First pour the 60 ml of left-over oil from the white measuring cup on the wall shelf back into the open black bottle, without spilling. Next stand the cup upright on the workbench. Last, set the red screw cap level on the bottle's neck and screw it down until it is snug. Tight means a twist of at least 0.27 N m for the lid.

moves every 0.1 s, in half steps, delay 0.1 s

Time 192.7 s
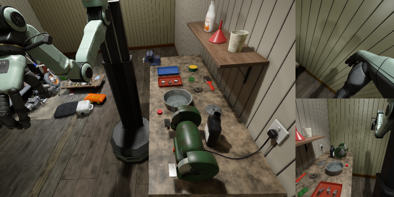C540 R400575333500600500503500400115t519487648i527625649m505626650r484626645e403588411

hold
R507500500
R519500499499500498500
R539498500498498497500
R562496502496496493500
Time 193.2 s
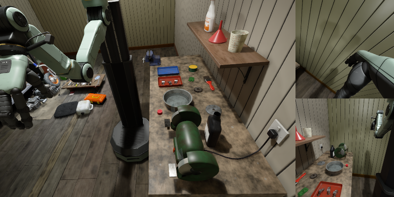C540 R403575333501600499503499400115t519487648i527625649m505626650r484626645e404588411

R585496505496496491500
R608494509495494489500
R620494513497494488500
R624494515495494486500
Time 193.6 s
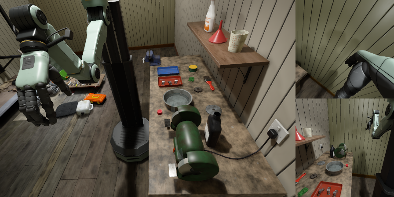C540 R424574334508600496507495400115t519487648i527625649m505626650r484626645e413591412

R623494521495494486500
R622494526497494485500
R621496532499492484500
R620496535499492484500
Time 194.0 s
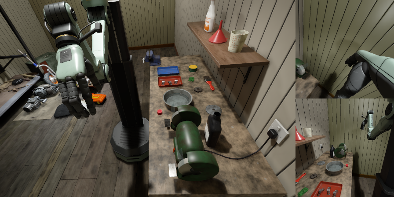C540 R452572339519598493510491401115t519487648i527625649m505626650r484626645e427594414

R620496537499494484500
R619494540499494484500
R618494546500492486500
R616494550500492486500
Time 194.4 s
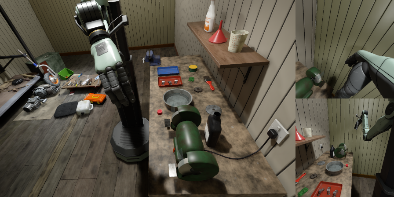C540 R479571347530595494514489402115t519487648i527625649m505626650r484626645e440597418

R612496552502492484500
R610496556502492484500
R610496558502492484500
R609496561503492483500
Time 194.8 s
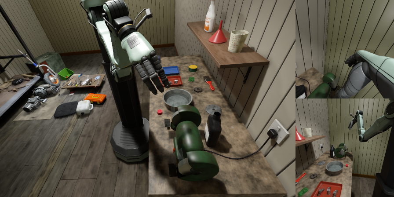C540 R505570359541591496519488403115t519487648i527625649m505626650r484626645e453599424

R606496564504492485500
R604496567504492485500
R603496570506492484500
R602496571506490484500
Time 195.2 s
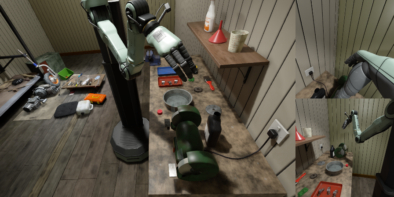C540 R529569374551586502523488403115t519487648i527625649m505626650r484626645e465601432

R599496575506490484500
R597496579507490486500
R594496581507490486500
R592496582509492484500
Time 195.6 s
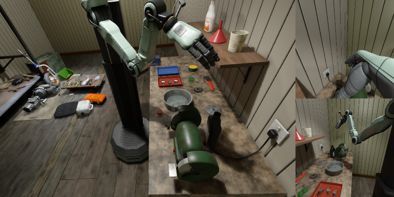C540 R552568391560580510529490405115t519487648i527625649m505626650r484626645e475603442

R590496586509492484500
R585496590510490486500
R582496592510488486500
R580496596512488485500
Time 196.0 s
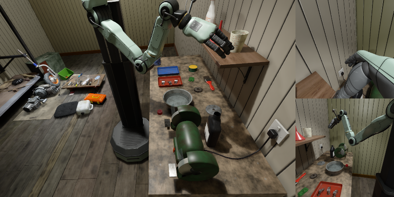C540 R572567411567572520535493406115t519487648i527625649m505626650r484626645e483604452

R575496596512490485500
R570496595513490487500
R559498588511490488500
R548498574509492492500
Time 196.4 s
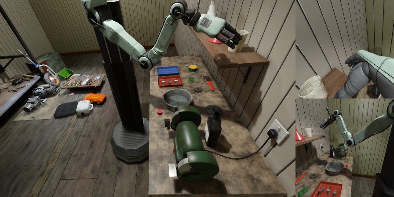C540 R589566433571563531542498409115t519487648i527625649m505626650r484626645e489605463

R533496552507494493500
R521496534505496494500
R510500518
hold
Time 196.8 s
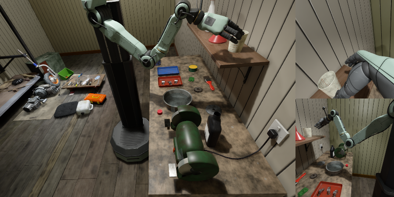C540 R596565444573558537545500411115t519487648i527625649m505626650r484626645e492605469

hold
R500500500
R507506503
R514514507t500502501i500498501m500498500r500498500
R527526515t500501500i500499500m500499500r500496500
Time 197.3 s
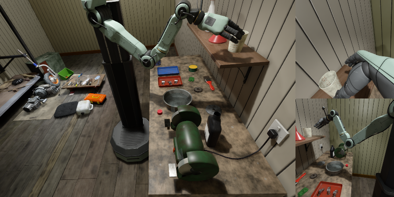C540 R597566444573557537545500411115t519487648i527625649m505626650r484626645e492606469

R539536522t500505501i500497501m500498500r500494500
R550544527r500499500
R553546529t500507501i500495501m500495500r500498500
R550542527t500506500i500492500m500492500r500495500
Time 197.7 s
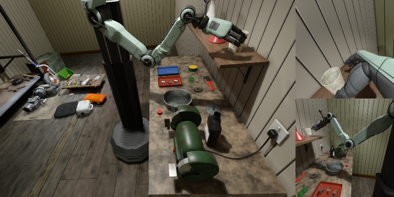C540 R605573449573558537546500411113t520491648i527623650m505624650r484621645e492607474

R542534522i500490499m500490500r500491500
R533526516t500504500i500497499m500495500r500495500
R523518513t500504500i500498500m500495500r500495500
R514510507t500503500i500498500m500499500
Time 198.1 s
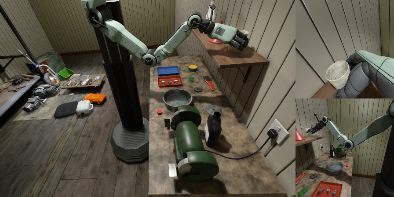C540 R615581454573558537545500411096t520498649i527612650m505614650r484614645e494607478

R508506504t500507501i500494501m500498500
Rt500501500i500501500
Rt500506500i500498500m500497500
Rt500498499i500501499m500499500r500499500
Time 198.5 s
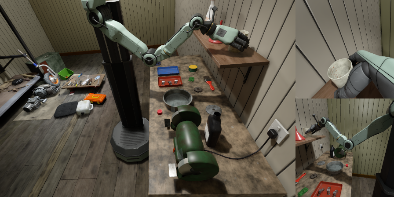C540 R617583455573558537545500411089t520504649i527610650m505612650r484611645e494607479

Rt500502500i500497500m500496500r500495500
Rt500504500i500495500m500495500
Rm500495500r500495500
Ri500496500m500495500r500495500
Rt499504500i500495500m500495500r500495500
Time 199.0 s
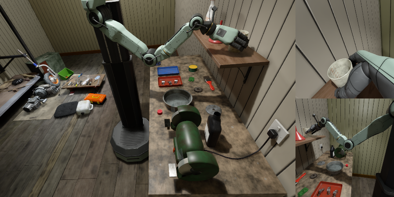C540 R617583455573557537545500411079t520508649i527605650m505606650r484606645e494607479

Rm500495500r500495500
Rt500504500i500495500m500495500r500495500
Rt500499500i501500500m499500500r500495500
Rt500506500i500498500m500499500
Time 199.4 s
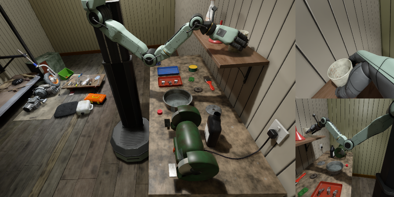C540 R617583455573557537545500411072t519510649i527601650m505601650r484600645e494607479

Rt501512500i500495500m500498500
Rt501516499i499492499m500496499
Rm500495499
R497494499t500515498i500490499m500493499r500497500
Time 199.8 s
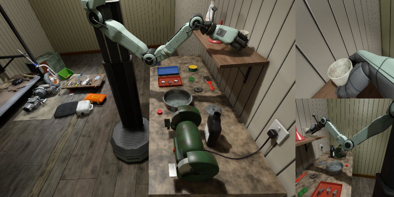C540 R617583455573557537545500411069t520513649i527600650m505601650r484597645e494607479

R497488499t500514499i500489500
R494480499
R493478500i500490500
R493480500
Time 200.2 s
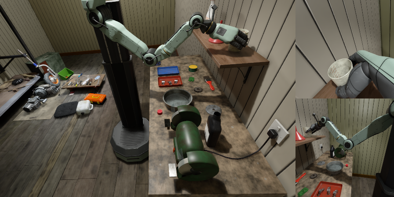C540 R616580455573557537545500411068t519513649i527599650m505600650r484596645e495606479

R496484501
hold
hold
hold
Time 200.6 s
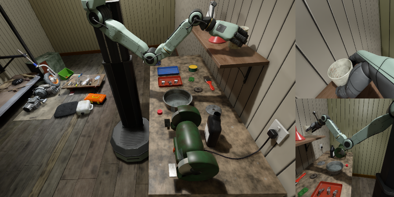C540 R615577455573557537545500411068t519512649i527599650m505600650r484595645e496605478

R496496493
R490494485497500502500
R482490474493502504500
R476486461492504506500
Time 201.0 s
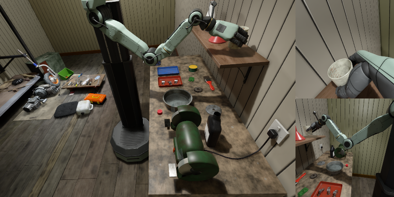C540 R615577453573558536545499411068t519512649i527599650m505600650r484595645e496605477

R469484446488504508500
R462482437485504510500
R457482425483506511500
R452484419482508512500
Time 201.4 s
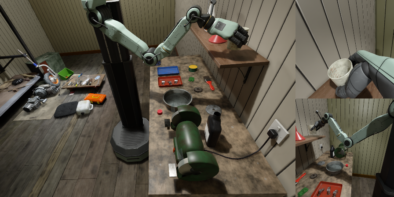C540 R608574442570565529543494410068t519512649i527599650m505600650r484595645e495603473

R450488416480508513500
R451492417479506512500
R453502416481506511500
R452510419482508512500
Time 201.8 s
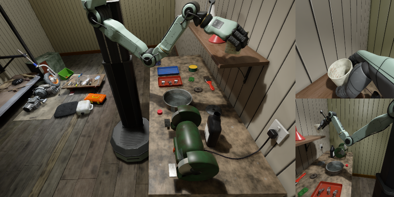C540 R597572423565575515539484409068t519512649i527599650m505600650r484595645e494601465

R452520419482508512500
R454528422482506512500
R457538425482506512500
R458544427482508512500
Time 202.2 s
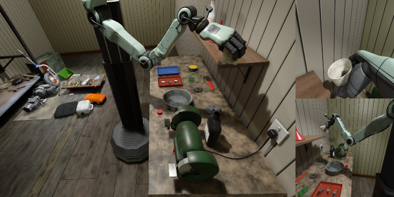C540 R586576404558582501536475410068t519512649i527599650m505600650r484595645e489603459

R460554430483508511500
R463560435484506508500
R464566440486506507500
R465570441487506509500
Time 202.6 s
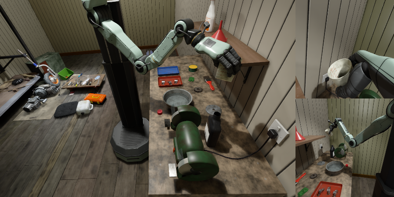C540 R577588388550585487534467412068t519512649i527599650m505600650r484595645e482609457

R467576445487504509500
R471578450488504508500
R472580451487506506500
R474580455487504506500
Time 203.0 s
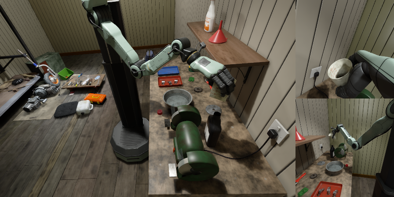C540 R569605375544587478534461414068t519512649i527599650m505600650r484595645e474615457

R475580459490504507500
R478570464492504506500
R484558472492504503500
R487546480495502503500
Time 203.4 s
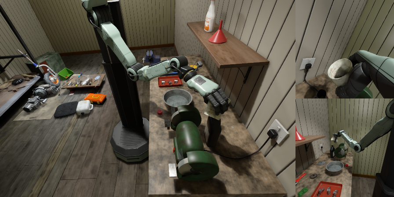C540 R564622366539587470533456417068t519512649i527599650m505600650r484595645e468620458

R491530487497502502500
R494516492
R496508498498500501500
hold
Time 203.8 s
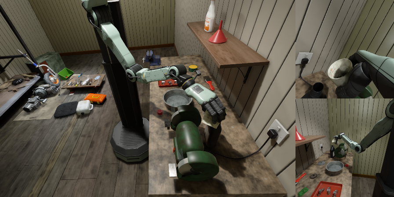C540 R562630362537587467533454417068t519512649i527599650m505600650r484595645e466622459

R500500500
hold
hold
R501502502497500502500
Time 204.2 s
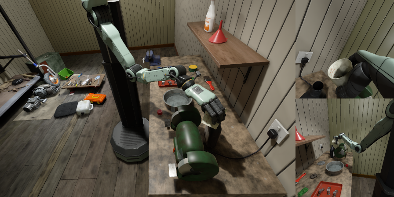C540 R562630362537587466533454418068t519512649i527599650m505600650r484595645e466622459

R502506503493502504500
R503512508490502507500
R506514508486500512500
R506516508482500517500
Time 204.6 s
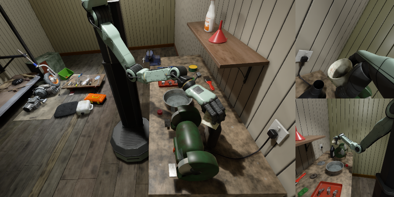C540 R562632362534586462534451420068t519512649i527599650m505600650r484595645e466622460

R506512508481500515500
R506510508483500514500
R503502505486502512500
R503500505488500511500
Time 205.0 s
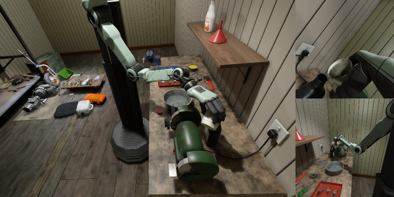C540 R563635364524584451540445427068t519512649i527599650m505600650r484595645e467623463

R502500503491500508500
R501500502495500506500
R501496502493500504500
R501496502495500503500
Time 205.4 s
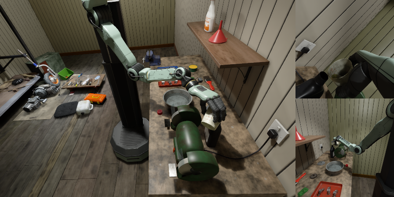C540 R563635364518581445544443430068t519512649i527599650m505600650r484595645e468623465

R501498502t500516499m501495500r500498500
R501498502498500501500
R501498502497500502500
hold
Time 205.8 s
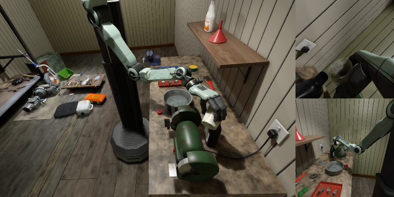C540 R564634364517580443545442432068t519512649i527599650m505600650r484595646e468623465

R500498500498500501500
R500498500498500501500
R501498502498500501500
R499498503499500503500
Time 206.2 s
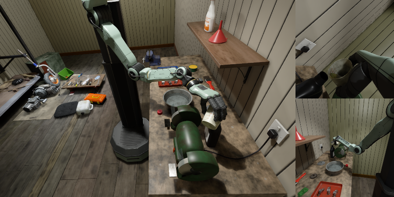C540 R564634364516579441545441433068t519512649i527599650m506600650r484595646e469623465

R498498501498500504500
R500498500
R500498500498500501500
R500498500498500501500
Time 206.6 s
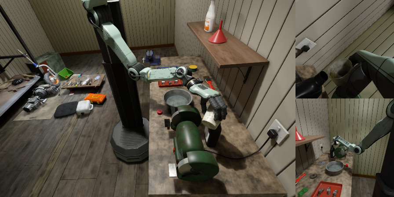C540 R564634364514579441546442433068t519512649i527599650m506600650r484595646e469623465

R500498500497500502500
hold
R501498502498500501500
R499498503498500501500
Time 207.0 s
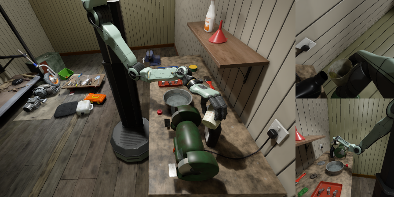C540 R564633364513578439547441434068t519512649i527599650m506600650r484595646e469623466

R499498503497500502500
hold
R500498500498500501500
R500498500498500501500
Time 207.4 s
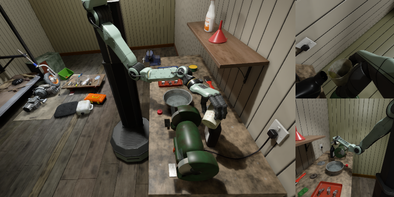C540 R564633365512577438548440436068t519512649i527599650m506600650r484595646e469623466

R501498502498500501500
R501498502498500501500
R500498500497500502500
R500498500
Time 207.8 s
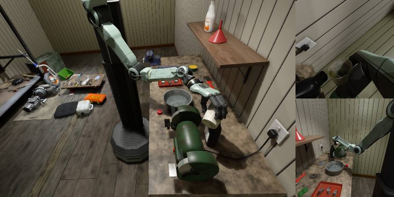C540 R564633365512577437548440436068t519512649i527599650m506600650r484595646e469623466

R501498502499500503500
R501498502499500503500
R501498502498500501500
R500498500497500502500
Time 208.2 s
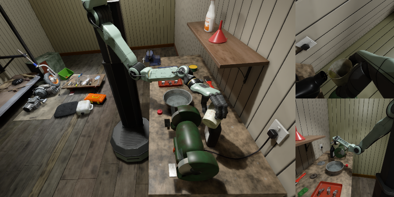C540 R564633365510576436550440437068t519512649i527599650m506600650r484595646e470623466

R498498501
R498498501498500501500
R501498502498500501500
R501498502497500502500
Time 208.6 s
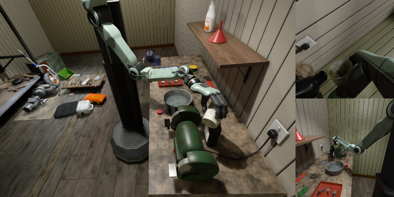C540 R564632365509575435550440438068t519512649i527599650m506600650r484595646e470623466

hold
R500500500498500501500
R500498500498500501500
R500498500497500502500t501516499i499491499m501495499
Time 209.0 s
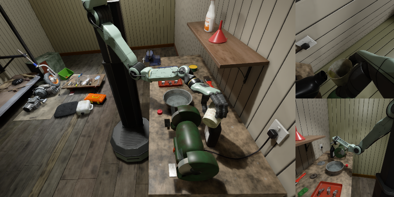C540 R564632365508574433551439439068t519512649i527599650m506600650r484595646e470623467

R501498502497500502500
R499498503497500502500
hold
R501498502498500504500
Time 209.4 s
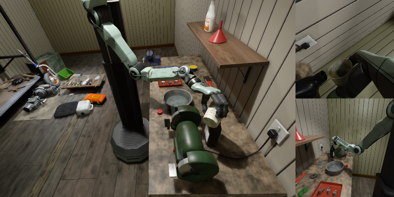C540 R564632365507573432552439441068t520512649i527599650m506600650r484595646e470623467

hold
R501498502497500502500
R501498502497500502500
hold
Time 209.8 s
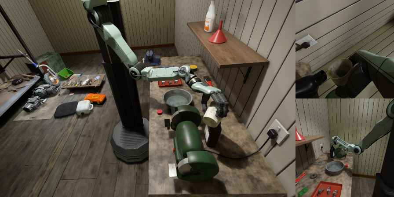C540 R565631365506571430553439442068t520512649i527599650m506600650r484595646e470623467

R500498500497500502500
R501498502
R501498502497500502500
R501498502498500504500
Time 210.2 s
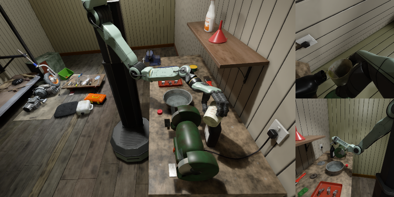C540 R565631365505570429554438443068t520512649i527599650m506600650r484595646e471623468

R501500502498500504500
R501498502497500502500
R499498503495500503500
R499498503495500503500
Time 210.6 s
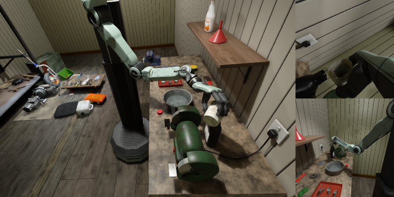C540 R565631366503569427556438444068t520512649i527599650m506600650r484595646e471623468

R501498502495500503500
R502498503495500503500
R502496503496500505500
R502496503495500506500
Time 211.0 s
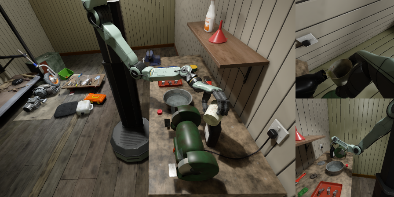C540 R565630366501566425558438447068t520512649i527599650m506600650r484595646e471623468

R502496503493500504500
R502498503492500506500
R503498505491500508500
R505496504491500508500
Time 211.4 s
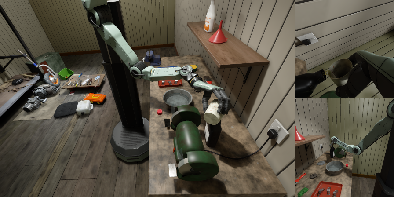C540 R566629367498562421560438450068t520512649i527599650m506600650r484595646e472623469

R506496505490500510500
R504496507488500511500
R504496507488500511500
R504496507488500511500
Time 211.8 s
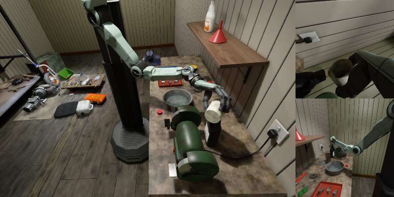C540 R567628368494555417565439455068t520512649i527599650m506600650r484595646e473622470

R504496507490500510500
R503498505493500507500
R502498503495500503500
hold
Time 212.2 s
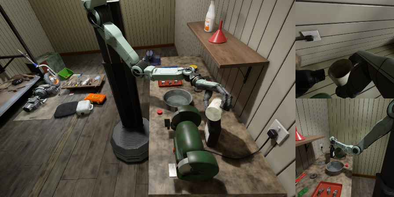C540 R568627369490548413569440459068t520512649i527599650m506600650r484595646e474622471

hold
hold
hold
hold
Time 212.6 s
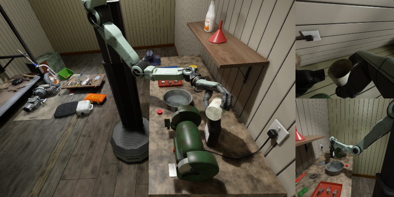C540 R568627369490547412569440460068t520512649i527599650m506600650r484595646e474622471

hold
hold
hold
hold
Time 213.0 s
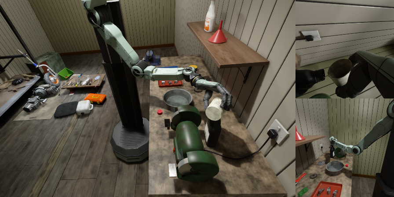C540 R568627369490547412569440460068t520512649i527599650m506600650r484595646e474622471

Rm499495499r500497499
hold
hold
hold
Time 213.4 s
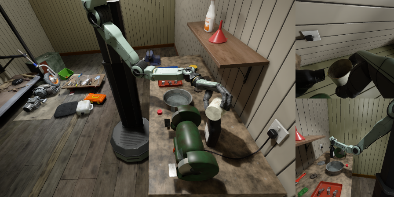C540 R568627369490547412569440460068t520512649i527599650m505600650r484594645e474622471

hold
hold
hold
hold
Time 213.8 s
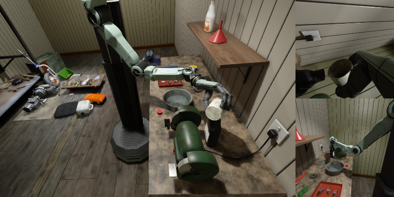C540 R568627369490547412569440460068t520512649i527599650m505600650r484594645e474622471

hold
hold
Rt499516499m501495499
hold
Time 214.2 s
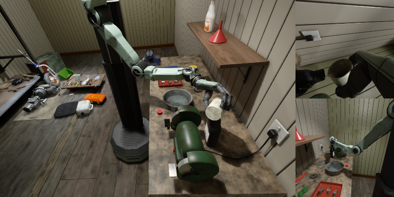C540 R568627369490547412569440460068t520512649i527599650m505600650r484594645e474622471

hold
hold
hold
hold
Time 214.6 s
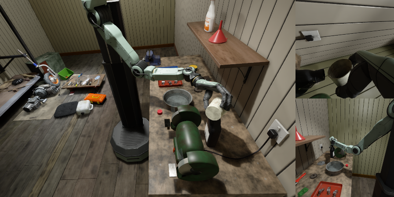C540 R568627369490547412569440460068t519512649i527599650m505600650r484594645e474622471

hold
hold
hold
hold
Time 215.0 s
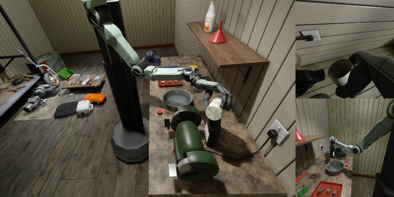C540 R568627369490547412569440460068t519512649i527599650m505600650r484594645e474622471

hold
hold
hold
hold
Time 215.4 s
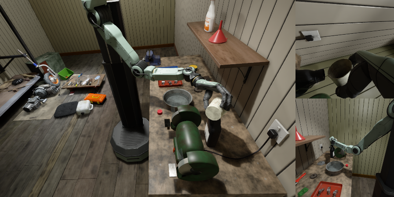C540 R568627369490547412569440460068t519512649i527599650m505600650r484594645e474622471

hold
hold
hold
hold
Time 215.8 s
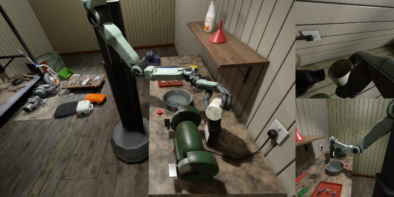C540 R568627369490547412569440460068t519512649i527599650m505600650r484594645e474622471

hold
hold
hold
hold
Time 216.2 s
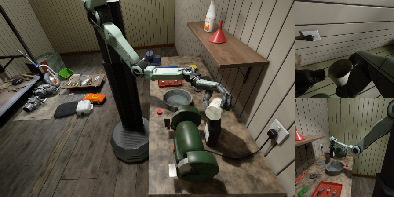C540 R568627369490547412569440460068t519512649i527599650m505600650r484594645e474622471

hold
hold
hold
hold
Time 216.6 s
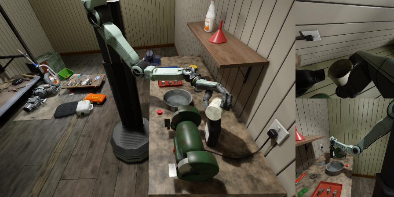C540 R568627369490547412569440460068t519512649i527599650m505600650r484594645e474622471

hold
hold
hold
hold
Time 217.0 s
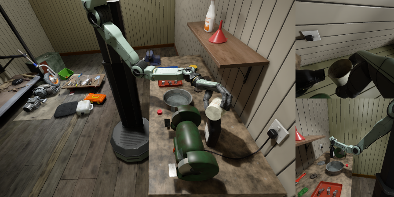C540 R568627369490547412569440460068t519512649i527599650m505600650r484594645e474622471

hold
hold
hold
Rt498516499r501498500
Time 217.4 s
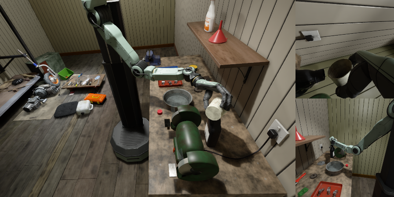C540 R568627369490547412569440460068t519512649i527599650m505600650r484594645e474622471

hold
hold
hold
hold
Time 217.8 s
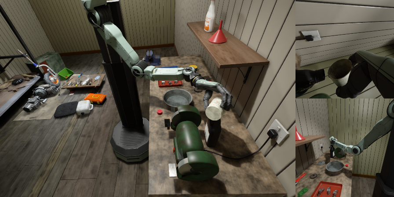C540 R568627369490547412569440460068t518512649i527598650m505600650r484595645e474622471

hold
Rt501516499i500492500r500498500
hold
hold
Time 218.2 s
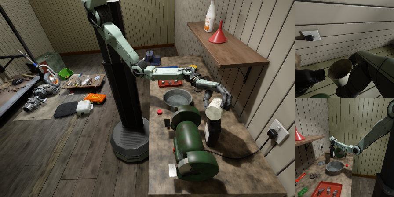C540 R568627369490547412569440460068t518512649i527599650m505600650r484595645e474622471

hold
hold
hold
hold
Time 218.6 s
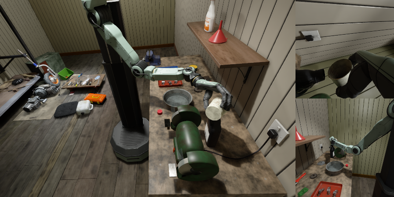C540 R568627369490547412569440460068t518512649i527599650m505600650r484595645e474622471

hold
hold
hold
hold
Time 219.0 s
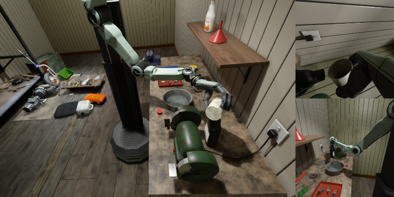C540 R568627369490547412569440460068t518512649i527599650m505600650r484595645e474622471

R498500497503500498500t502516499m500495499
R494502495510500493500
R492504491517500486500
R488506489524500479500
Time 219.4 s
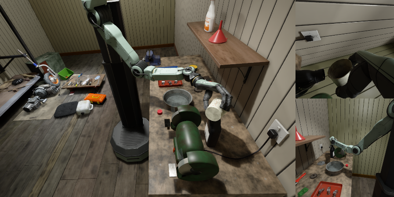C540 R567628368491550414568440458068t519512649i527599650m505600650r484595645e473622471

R483504482531502471500
R480502477538502467500
R479498476543500464500
R476496475544498461500
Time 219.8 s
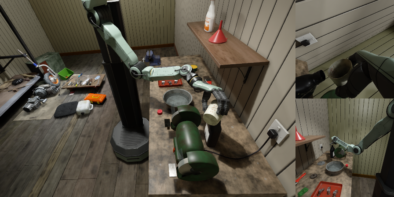C540 R564630365503569428555439443068t520512649i527599650m505600650r484595645e471623468

R472492480544500461500
R470486491542502462500
R470482513537502465500
R471482539530504470500
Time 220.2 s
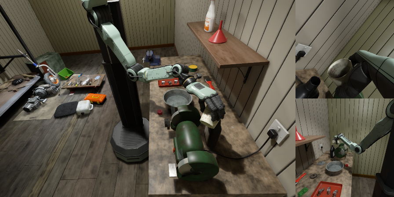C540 R560629362526585454537447424068t520512649i527599650m505600650r484595645e466623462

R468482567524506474500
R467480587519508478500
R471484600518510480500
R474488604518510480500
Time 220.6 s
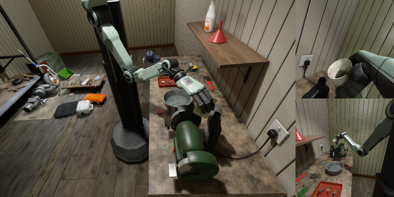C540 R553624377543585469524456413068t520512649i527599650m505600650r484595645e459629468

R483498603520512477500
R494512601522512475500
R506530595522512475500
R520548583521512474500
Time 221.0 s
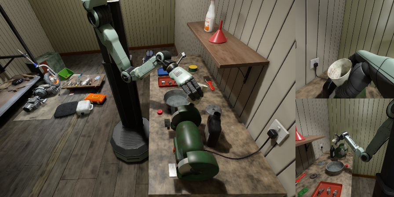C540 R550623400556580477509467406068t520512649i527599650m505600650r484595645e451636480

R533566567521510474500
R542580551520508477500
R548590535518508480500
R547594523515506483500
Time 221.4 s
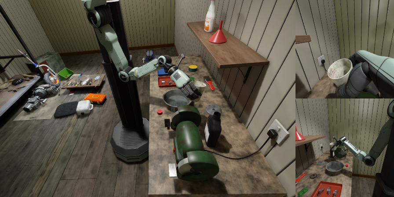C540 R557637415569570484495482402068t520512649i527599650m505600650r484595645e445639488

R545598516513506484500
R542600512513506487500
R537598509509504489500t499516498
R529592504508502490500
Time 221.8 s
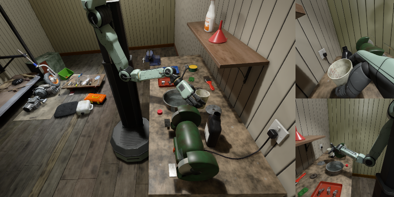C540 R568658419577563487489493401068t520512649i527599650m505600650r484595645e446639490

R521576503505502494500
R513558501505502497500
R506538501
R502520499
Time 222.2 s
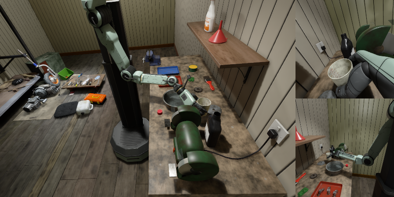C540 R573675420580559489487499401068t519513648i527599650m505600650r484595645e449638489

R500508500
hold
hold
hold
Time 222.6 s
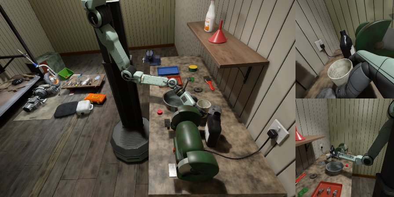C540 R574678420580559489487499401068t519513648i527599650m505600650r484595645e450638489

R502504499
R502512499t501516499
R500520500
R500524500
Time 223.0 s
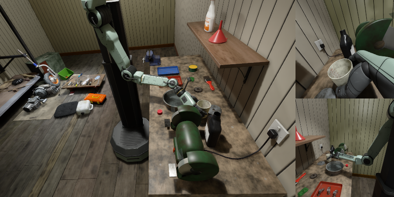C540 R574679420580559489487499401068t519513648i527599650m505600650r484595645e451638489

R501522502
R498518501
R498512501
R500506500t500512500i500493500m500496500
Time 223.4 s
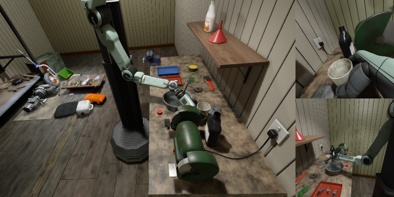C540 R574684420580559489487499401068t519513648i527599650m505600650r484595645e451637488

Rt500504500i500498500m500499500r500499500
R500502500t500499500i500501500m500501500r500501500
hold
Ri500501500m500501500r500501500
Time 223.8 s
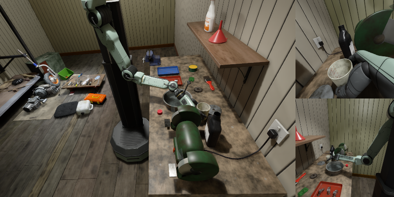C540 R574685420580559489487499401070t519511649i527600650m505601650r484595646e452637488

Rt500499500i500501500m500501500r500502500
Rt500498500i500503500m500503500r500503500
Rt500493500i500507500m500506500r500509500
Rt500491500i500509500m500509500r500513500
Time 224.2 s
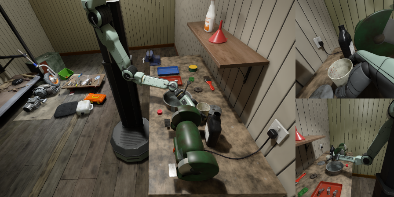C540 R574685420580559489487499401074t519509648i527602650m505602650r484598645e452637488

Rt500490500i500510500m500510500r500514500
Rt500492500i500508500m500509500r500511500
Rm500505500
hold
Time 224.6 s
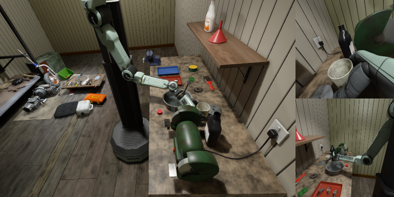C540 R574685420580559489487499401097t519498649i527614650m505614650r484614646e452637488

hold
hold
hold
R496492501
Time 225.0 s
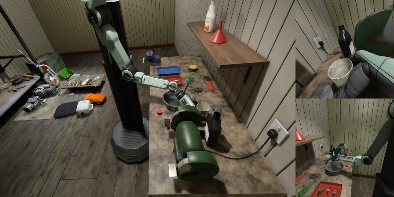C540 R574685420580559489487499401101t519496649i527616650m505616650r484616646e452637488

R488482501
R479470502
R472458505
R461448507
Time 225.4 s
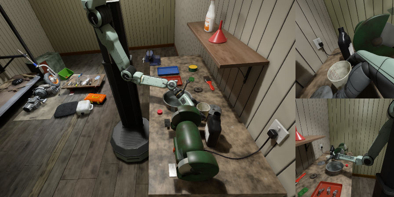C540 R571682421580560489487499401101t519496649i527616650m505616650r484616646e448638489

R449444510499498503500t500502500m500498500r500499500
R436452517500498510500t500506500i500496500m500495500r500496500
R428464522501498516500t500509500i500493500m500492500r500492500
R418478529500496522500t500510500i500490500m500490500r500490500
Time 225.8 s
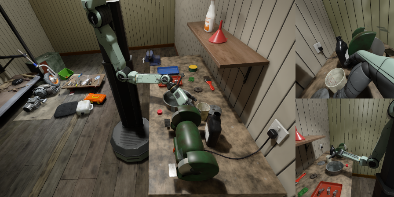C540 R560670423577562489488498401097t519499649i527615650m505614650r484615646e438641493

R410490532501494526500t500511500i500490500m500489500r500489500
R406496532501492530500t500511500i500490500m500489500r500489500
R404498533502492535500t500504500i500491500m500495500r500495500
R403502532501492540500t500503500i500496500m500495500r500496500
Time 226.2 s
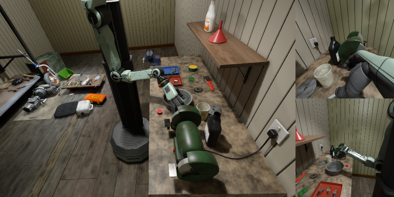C540 R540667430565576493492497400070t519512649i527602650m505600650r484601646e425643499

R404506526501490545500t500499500i500501500m500499500r500497500
R410512520502490549500t500505500i500499500m500498500
R417518513503490554500t500501500
R432528507502490552500i500499500
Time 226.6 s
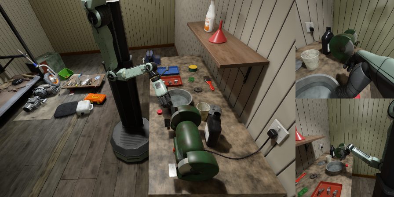C540 R518669437537593497500497400064t519514649i527598650m505597650r484597646e417643502

R448536502503490547500t500506500i500496500m500497500
R466540499502492535500t500501500i500499500m500499500
R482536498500496522500
R492528498500498510500m500501500
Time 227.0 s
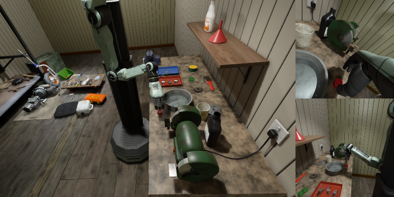C540 R505677438505600500508500400057t520519649i527595650m505595650r484596646e419643501

R497518499
hold
hold
R500500500
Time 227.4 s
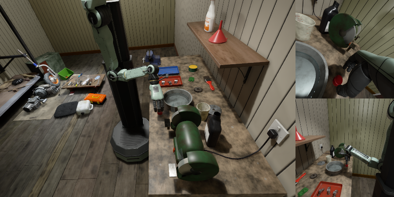C540 R503681438501600500508500400060t519517649i527596650m505595650r484596646e419643501

hold
Rt500502500i500498500m500498500r500498500
R499506498t500504500m500499500
R499514498t500501500m500499500
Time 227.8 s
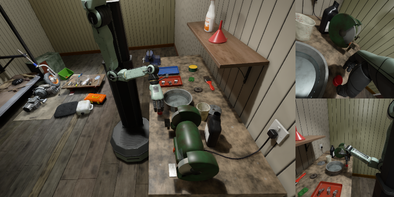C540 R503681438501600500508500400060t519517649i527595650m505595650r484596646e419643501

R500526500501502502500
R500536500t500501500i500497500m500498500r500498500
R500536500i500498500m500499500r500497500
R497534499t500506499i500496499m500498499
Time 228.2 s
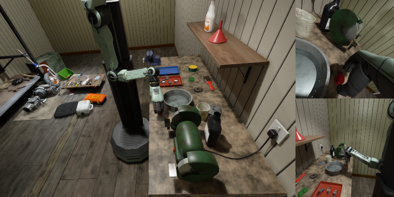C540 R503686437500600500508500400056t519519649i527593650m505594650r484594646e419643501

R499528498t500502500i500499500m500498500
R500522500t500503500i500497500
R500516500t500499500i500501500
R500510500
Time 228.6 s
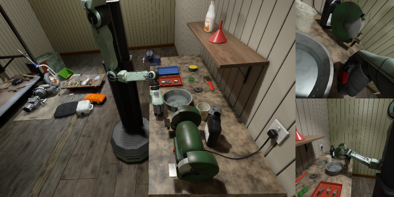C540 R503693437500600500508500400050t520522648i527590650m505591650r484592646e418643502

Rt500499500i500501500
hold
Rt500501500i500499500m500498500r500498500
Rt500504500i500495500m500495500r500495500
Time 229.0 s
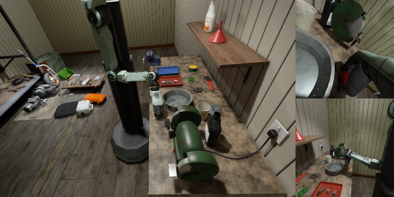C540 R503694437500600500508500400050t519522648i527590650m505591650r484592646e418643502

Rt500504500m500495500r500495500
Rt500504500i500495500m500495500r499494500
Rt500503500i500496500m500496500
Rt500503500
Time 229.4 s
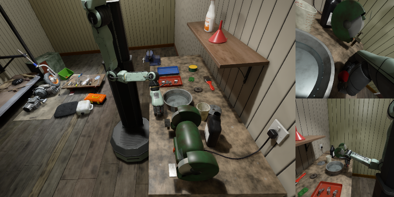C540 R503694437500600500508500400042t520525648i527586650m505586650r484586646e418643502

Rt500501500i500499500m500499500
Rt500505499i500496499m500498499
R501500502t500509498i500493499m500497499
R500492500t501511498i500492499m500497499
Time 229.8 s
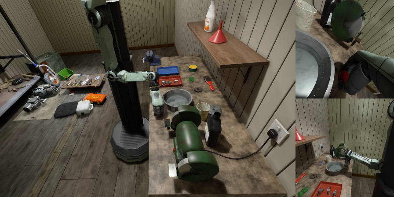C540 R503694437500600500508500400036t520528648i527584650m505583650r483584646e418643502

R500480500m500497499r500494500
R502462499t501510498m500496499
R502450499t501506499i500495499r500494500
R500458500t500502500i500497499m500498500
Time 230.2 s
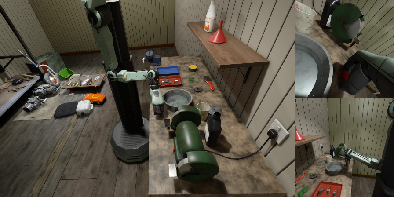C540 R503690437500600500508500400032t520531648i527582650m505582649r483579646e418643501

R500474500t500501500
R500488500i500498500m500499500
Rt500502500i500499500
Rt500501500
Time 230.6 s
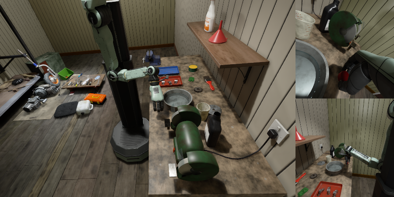C540 R503683437500600500508500400034t520529648i527582650m505581650r483576646e419643501

Ri500499500
R500498500t500501500
R506492498501498502500m501500500
R515486497501494502500
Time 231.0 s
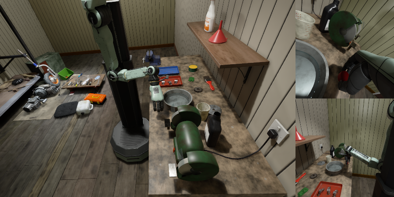C540 R503683437500600500508500400034t519528649i527582650m505581650r483576646e419643501

R529474493502488503500t500501500
R544462490502484503500i500500499m499500500
R556448486505478504500
R566438484506474505500t501501500
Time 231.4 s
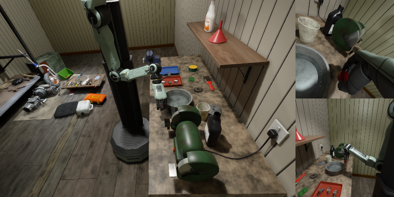C540 R509677436498600502516502401035t519528649i527582650m506581650r483576646e426643498

R575432478506470505500
R578430476507468503500i500500501
R577430472507468503500
R576430470507466503500t499500500
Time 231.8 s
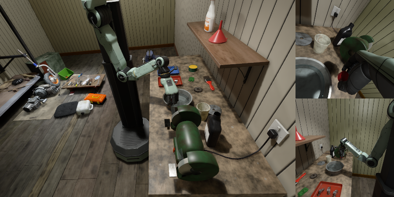C540 R525663432493600505537508407035t520528649i528583650m505582650r483576646e443640489

R575432464506466501500t499501500i500498500m500499500
R574434459504464499500r500499500
R572438453504462499500
R571442447504462499500
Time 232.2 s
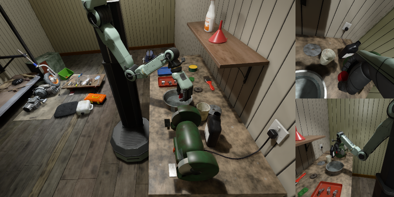C540 R542648424489599508560512421035t519528649i528582650m505581650r483576646e462631477

R568448440505460497500m500499500
R565454432503458493500
R558462422502458492500
R552472416502458492500
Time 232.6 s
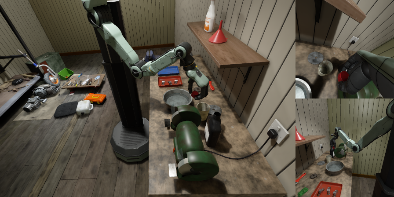C540 R557636411488599507582514444035t519528649i528582650m505581650r483575646e475617462

R542482419499460491500
R532488423498464489500
R525494430499470491500
R516498438499476491500
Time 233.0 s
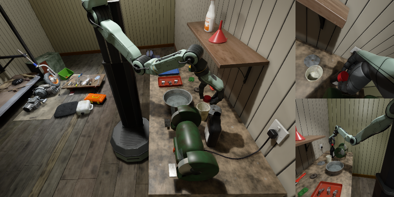C540 R567631393491599504596510472035t519528649i528582650m505581650r483575646e481602447

R513504445497478492500
R512506446497480492500
R510504454497482492500
R506504462498486494500
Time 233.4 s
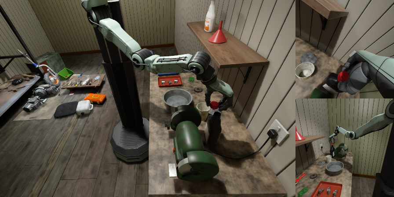C540 R571631380495600502599505490035t519528649i528582650m505581650r483575646e483588436

R505506465497488495500
R506504467497488495500
R504502473498490497500
R500500483499494498500
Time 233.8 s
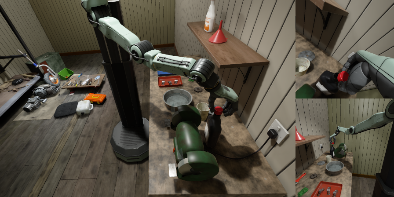C540 R572632372498600500600502501035t519528649i528582650m505581650r483575646e485573429

R500500493499498498500
hold
hold
R500500500
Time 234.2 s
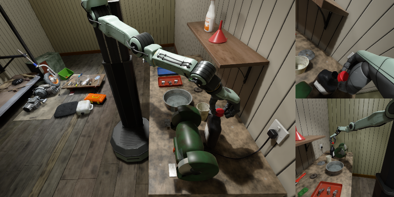C540 R572632370499600500600501504035t519528649i528582650m505581650r483575646e485566427

hold
hold
R501504504
R502508511502500499500
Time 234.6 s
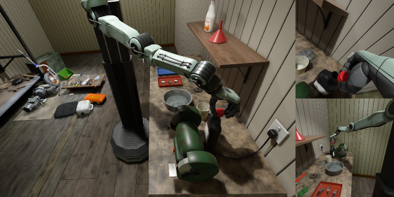C540 R572632370500600500600500504035t519528649i528582650m505581650r483575646e485566427

R503514519
R506516523501500497500
R503520522
R502518518
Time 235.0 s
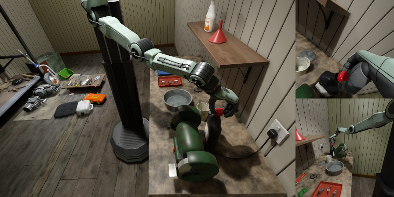C540 R573635373501600500600499504035t519528649i528582650m505581650r483575646e484575430

R502518511
R502516503
R500516500502500499500
R499516498
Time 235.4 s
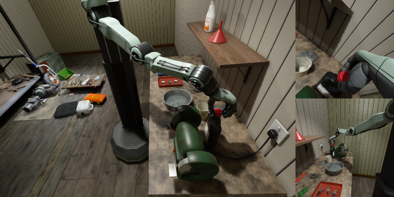C540 R574639376501600500600499504035t519528649i528582650m505581650r483575646e484578432

R497514499
R498512501
R500510500
hold
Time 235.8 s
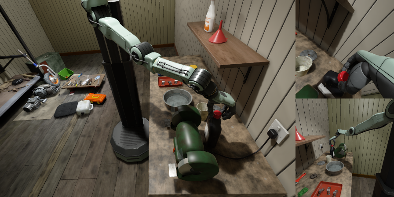C540 R574642376501600501600499504035t519528649i528582650m505581650r483575646e484578431

R500504500
hold
hold
R500502500500514500500
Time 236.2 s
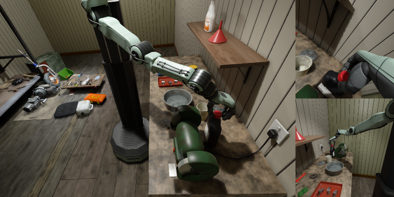C540 R574643376501600501600498504034t519528649i528582650m505581650r483575646e484577431

R500502500500528500500
R500502500500540500500
R500502500500548500500
R500502500498550501500
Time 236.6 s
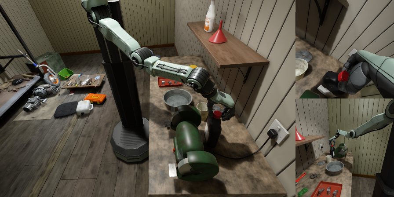C540 R574643376502600501599499485034t519528649i528582650m505581650r483575646e482588436

R502502499498554501500
R502502499500560500500
R502502499500562500500
R502500499498552501500
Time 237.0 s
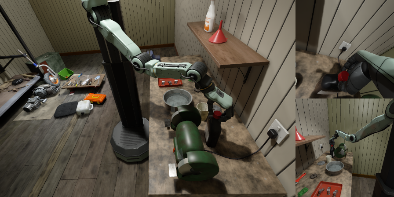C540 R574643375502600500584499446034t519528649i528582650m505581650r483575646e482598444

R502500499498540501500
R502500499500524500500t500501500
Rt500499500i500501500
Rm500501500r500501500
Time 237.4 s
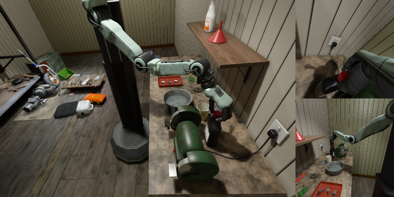C540 R574643375502600500564499423035t519528649i528582650m505581650r483575646e484600449

Rt500499500i500502500m500502500r500502500
Rt500499500r500502500
R500500500t500497500i500503500m500503500r500503500
Rt500495500i500506500m500506500r500506500
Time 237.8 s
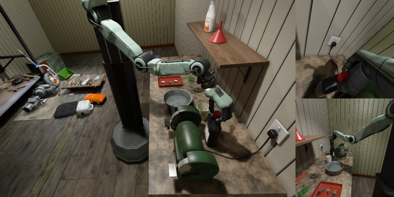C540 R574643375502600500564499423038t519526649i528583650m505582650r483577646e484600449

Rt500497500i500505500r500509500
Rt501500500r500510500
hold
Rr500503500
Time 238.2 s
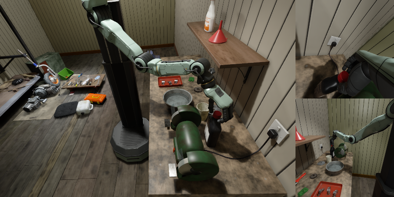C540 R574643375502600500564499423047t519523649i528589650m505588650r483586646e484600449

Ri500499500
hold
hold
R496500501503486498500
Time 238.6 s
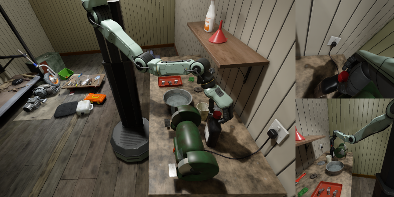C540 R574643375502600500564499423046t520524649i528588650m505588650r483589646e484600449

R494500502508470494500
R493498497513456491500
R495498496518446490500
R497498495518446490500
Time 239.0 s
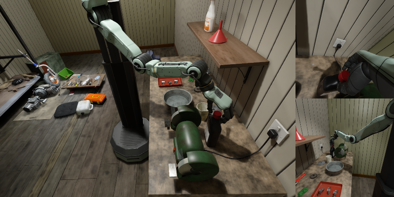C540 R574643376504600506578500437045t520524649i528588650m505588650r483589646e482599444

R497498495515456490500
R498498497512468492500t500503500i500497500m500498500r501497500
R499498498507482496500t500502500i500498500m500499500r501495500
R498498501t500506499i500496499m501498500
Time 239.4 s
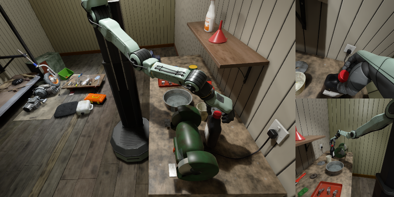C540 R573643375506598519594500467044t520524649i528587650m505588650r484589646e481586433

Rt500502500i500497500r500498500
Rt500501500i500498500r500499500
Rt500504499i499496499m500499499r500496500
R500500500500502500500t500510498i499494498m500498499
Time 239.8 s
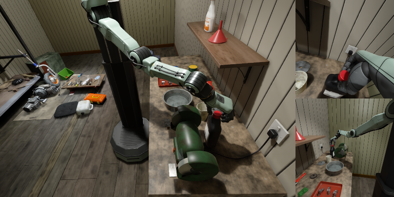C540 R573642375507598520595500469039t520528649i528585650m506586650r484584646e481584432

R500500500500516500500t500511497i500493498m500497499
R498500501500532500500t500505499i500496499m500499500
R498500501500546500500t500506499i500494499m500498500r500498500
R498500501500556500500t501507499
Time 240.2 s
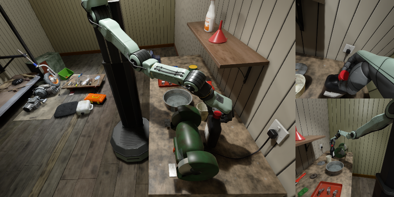C540 R573643375509598519591500458033t520531648i527583649m506584649r484581646e480591436

R498500501500560500500t501509498i500493499m500497500
R499500503500560500500
R500500500500562500500r500499500
R501502502500562500500t501507499i499494499
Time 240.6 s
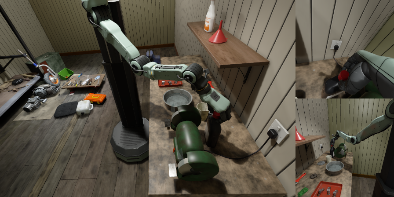C540 R573643376517598514564500423033t520531648i528582650m506584650r484579646e479603446

R501502502501562502500t500505499i499495499
R499500503499564503500t500504500i499496500m500499500
R501502502499564503500t500503500i500497500
R501502502501558502500t500502500i500498500m499500500
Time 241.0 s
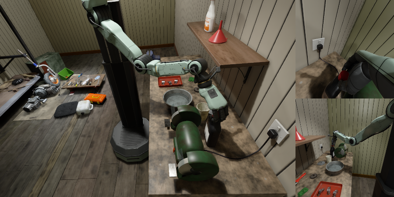C540 R573643375521598505520500402033t520530648i527582650m506583650r484578646e484604452

R500502500500548500500t500501500
R500502500498530501500i500499500m500501500
R498500501499512503500t500501500i499500500m501500500
Rt500500499i500501500m501501500r500501500
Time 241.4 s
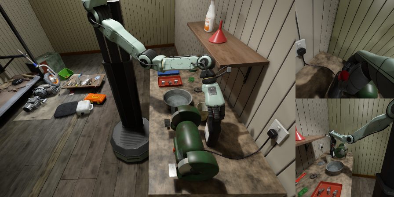C540 R574643375521598497485500401035t520529649i527582650m505583650r484578646e490598454

R500502500500500500500t500499500i500501500
Rt500499500i500501500m500502500r500502500
R500500500t500498500i500502500m500502500r500502500
Rt500495500i500505500m500505500r500506500
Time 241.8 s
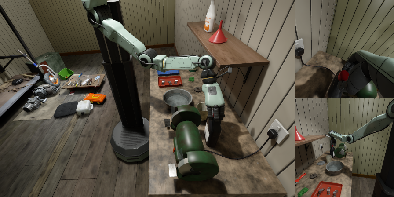C540 R574643375521598496483500401037t520528649i527584650m506585650r484579646e491597455

Rt500496500m500503500r500508500
Rr500508500
hold
R500498500500490500500
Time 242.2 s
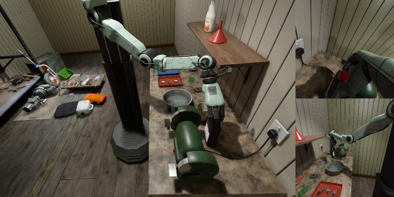C540 R574643375521598496483500401045t520524649i527589650m506588650r484587646e491597455

R500498500500474500500
R497500499500456500500
R496502498502444499500
R498500497502438499500
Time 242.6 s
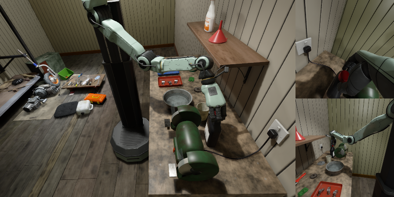C540 R574643376520598500502500400046t520524649i527589650m506588650r484589646e487601454

R498498497500436500500
R499498498499436498500
R499500498501436497500
R499500498502438499500
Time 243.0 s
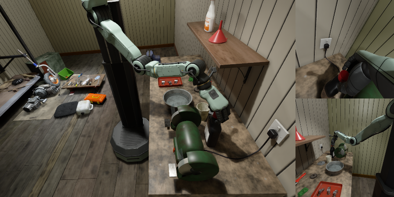C540 R573643376518598510548500413046t520524649i527589650m506588650r484589646e480604449

R499500496502440499500t499500500
R501498497502440499500
R499498498502442499500
R500498500502450499500
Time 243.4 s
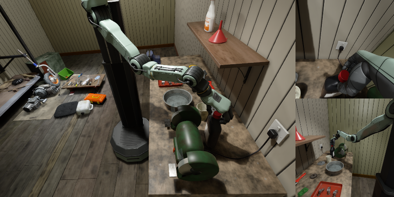C540 R573643376511598517583500444046t519524649i527589650m506588650r484589646e479597440

R500498500502462499500t500503500i500496499m500498500r500497500
Rt500505500i500494499m500495500r500494500
R499498498500496500500i500495500
R498500501i500498500m499500500r500495500
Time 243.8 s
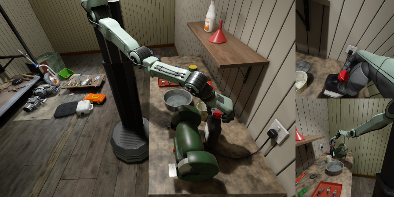C540 R573643375506598520595500469040t519527649i527585650m506586650r484586646e481584432

Rt501506499i500497500m500500499
Rt501509498i500495499m500499499
R499500498500504500500t501507498
R500500500500520500500t500504499i500496499
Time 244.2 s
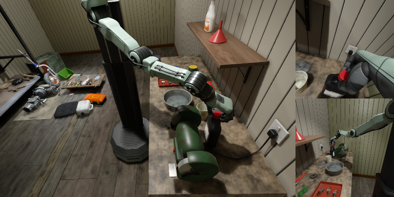C540 R573643376506598520595500469034t520531648i527584650m505585649r484582646e481584432

R498502501500536500500t500506499i499493499m500497500r500497500
R498500501500548500500t500507499
R498502501500556500500t500509498m500497499
R498502501500560500500t500507499i500495499m500498500
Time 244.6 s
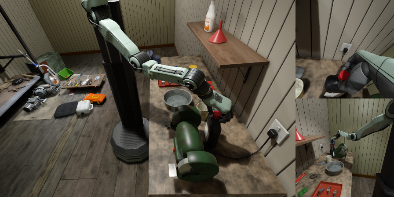C540 R573643376511598518585500447033t520531648i527583650m505584650r484579646e479595439

R499502503500562500500t500506499r500499500
R500502500498562501500t500504500i500496499
R500502500499562503500t500502500i500497500m500499500
R501502502501562502500t500502500i500498500
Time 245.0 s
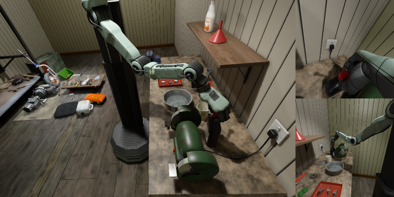C540 R573643375519598511552500414033t519531648i527582650m505583650r484578646e480604448

R501502502500564500500t500501500i500499500
R501502502498564501500
R501502502499556503500
R501502502499544503500t500501500m500501500
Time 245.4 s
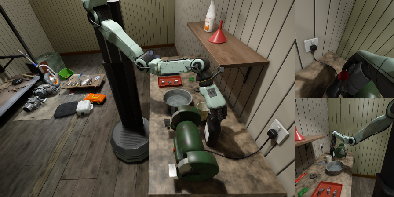C540 R574643375522598501505500400035t520529649i528582650m505583650r484578646e486602454

R501502502500526500500i500499500m500501500
R498502501500510500500t500499500i499500500m500499500
Ri500501500m500501500r500501500
Rt500499500i500501500r500502500
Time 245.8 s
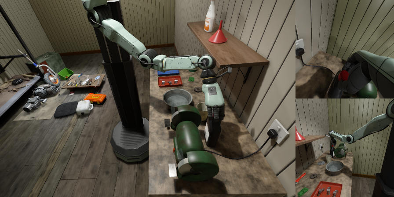C540 R574643375521598497483500401035t520529649i527583650m505584650r484578646e491597455

R500500500t500499500i500501500m500502500
Rt500497500i500503500m500503500r500503500
Rt500495500i500506500m500504500r500506500
Rt500496500i500504500m500502500r500509500
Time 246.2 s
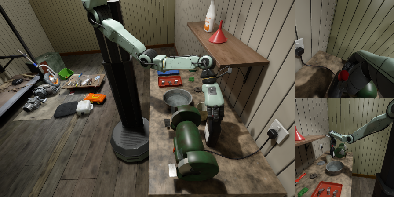C540 R574643375521598497483500401039t520527649i527585650m505586650r484580646e491597455

Rm500501500
hold
hold
R500500500500484500500
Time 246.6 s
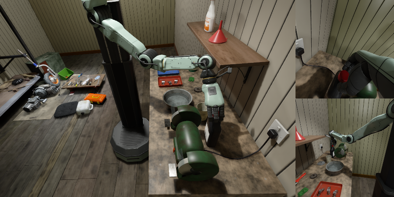C540 R574643375521598497483500401046t520524649i527589651m505588650r484589646e491597455

R500498500500464500500
R496500498500450500500
R498500497500440500500
R499500498502436499500
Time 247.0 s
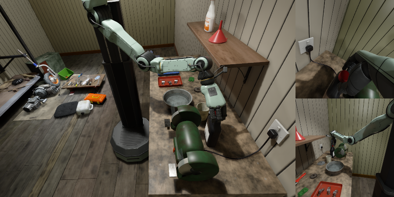C540 R574643376520598501507500400046t520524649i527589651m505588650r484589646e486602454

R499498498501436497500
R499500498501438497500
R499500498502438499500
R498498497500438500500
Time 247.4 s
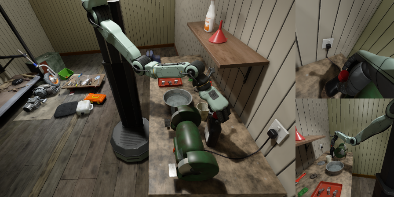C540 R573643376518598511553500415046t520524649i527589651m505588650r484589646e480604448

R499500496502438499500
R501498497502440499500
R499498498501446497500
R500498500502454499500t500502500i500498500m500499500r500499500
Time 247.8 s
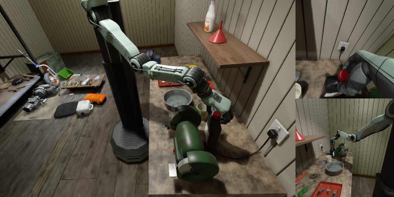C540 R573643375510598518586500448046t520524649i527589651m505588650r484589646e479595439

R500498500502470499500t500505500i500494500m500496500r500496500
Rt500506500i500494500m500495500r500494500
Rt500502500i500497500m500499500
Rt500507498i500495498m500499499r500494500
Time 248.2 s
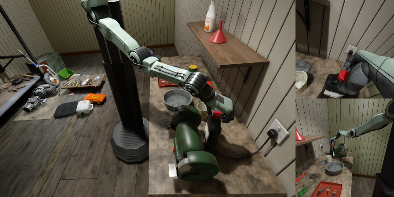C540 R573643376507598520595500470038t520528649i527585651m505585650r484585646e481584432

R498502501500508500500t501511497i500493498m500498499
R497502499500522500500t501513497i500492498m500497499
R498502501500538500500t501517496i499488498m500495499
R498502501500550500500t501519495i499487497m500494499
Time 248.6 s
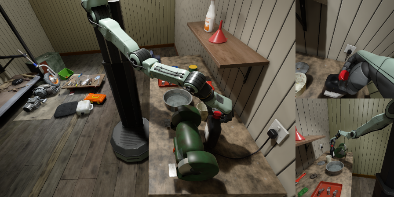C540 R573643376508598520592500462033t520532648i528583650m505584649r484580646e480589435

R498504501500556500500t501520494i499485496m500493498
R498510501501560502500t501517496i499487497r500498500
R501514502499562503500t501514497i500490498m500495499
R500516500499562503500t501511497i500491498m500496499
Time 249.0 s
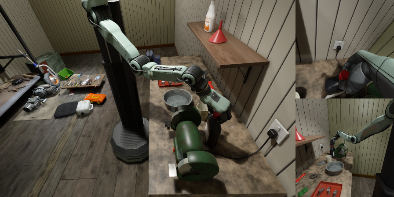C540 R573643376516598515569500428031t520533648i527582650m505583649r484579646e478602444

R498516501501562502500t500509498i500492498m500497499
R497516499501562502500t499507499i499494499m501498500
R499516498499560503500
R499516498501560504500t499511498i499493499
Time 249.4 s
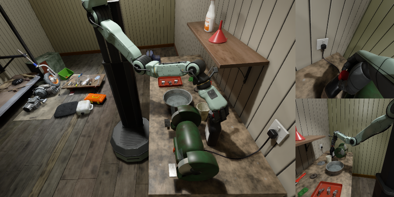C540 R574643376522597506529500404032t521531648i528582650m505583649r484578646e482605452

R499516498501556504500t499511498
R499516498501542504500t500509499i499495499
R498514501501528504500t501507499i499496499m500499500
R497508499501514502500t501505499i500497499
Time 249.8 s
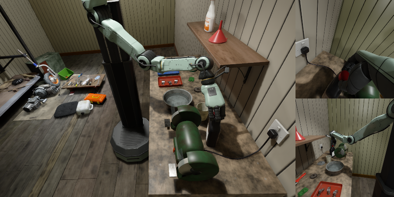C540 R574643375522598498490500401032t519531648i528581650m506583650r484578646e489599454

R497502499501504502500t501503500i500498500m500499500
R498502501t500501500i500499500
Rt499500500i499500500m500500499
Rm500501500r500501500
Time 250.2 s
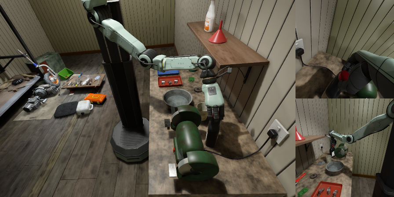C540 R574643375521598496483500401034t519530649i528582650m506583650r484578646e491598455

Rt500499500i500501500m500501500r500502500
Ri500501500m500501500
Rt500496500i500504500m500504500r500504500
Rt500494500i500507500m500506500r500508500
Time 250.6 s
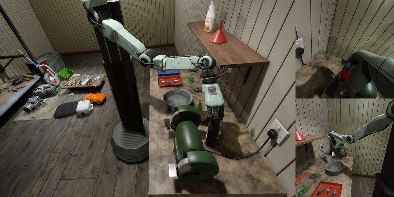C540 R574643375521598497483500401036t519529649i527583650m506584650r484579646e491597455

Ri500507500m500504500r500510500
Ri500505499
Ri500501500
Ri500498500
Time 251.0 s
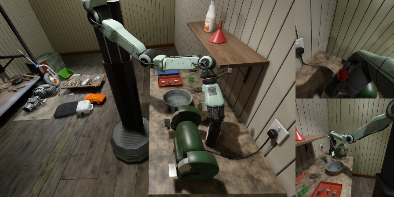C540 R574644375521598497483500401048t519523649i527591650m506590650r484589646e491597455

Rt501500500
hold
hold
R500494500
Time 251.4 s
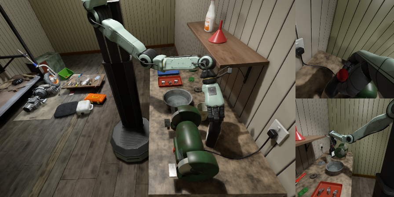C540 R574644375521598497483500401048t519523649i527589650m506589650r484590646e491597455

R498484501t500498500i500502500m500502500r500502500
R497470502499498498500t500496500i500504500m500504500r500504500
R493462504495496496500t500498500i500502500m500501500r500501500
R487458509490492492500t500496500i500504500m500503500r500503500
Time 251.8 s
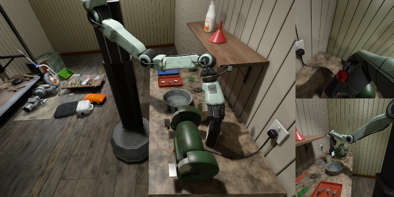C540 R574640376521598496484500401051t519521649i527591650m506591650r484592646e490598455

R480460516488490489500t500494500i500506500m500506500r500506500
R476460518485488486500t500491500i500509500m500510500r500510500
R473462521482484484500t500491500i500509500m500509500r500509500
R470466523479484480500
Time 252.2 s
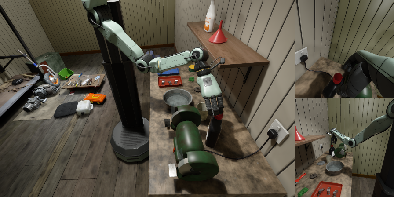C540 R570631378530595489491491401064t519515649i527598650m506598650r484599646e484608459

R468466524478482479500
R465462526475480478500
R463460527474480476500
R469468521479484480500
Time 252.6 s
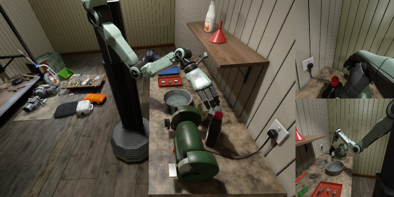C540 R564622383546586478502475403075t519509649i527604650m506603650r484604646e470623467

R480478513485488486500
R490490507
hold
hold
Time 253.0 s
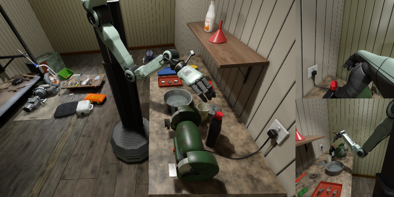C540 R559616387557578473507463407076t519509649i527604650m506603650r484604646e461629471

hold
hold
hold
R500500500
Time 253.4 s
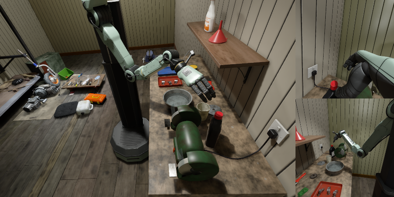C540 R560616387557578474507463407076t519509649i527604650m506603650r484604646e461629471

hold
hold
hold
hold
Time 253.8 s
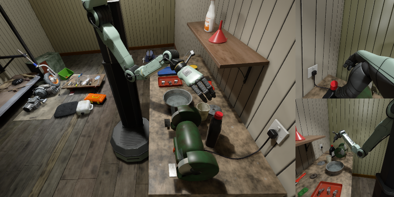C540 R560616387557578474507463407076t519509649i527604650m506603650r484604646e461629471

hold
hold
hold
hold
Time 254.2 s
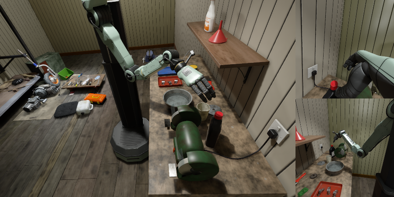C540 R560616387557578474507463407076t519509649i527604650m506603650r484604646e461629471

hold
hold
hold
hold
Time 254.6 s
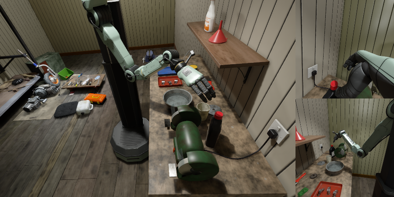C540 R560616387557578474507463407076t519509649i527604650m506603650r484604646e461629471

done
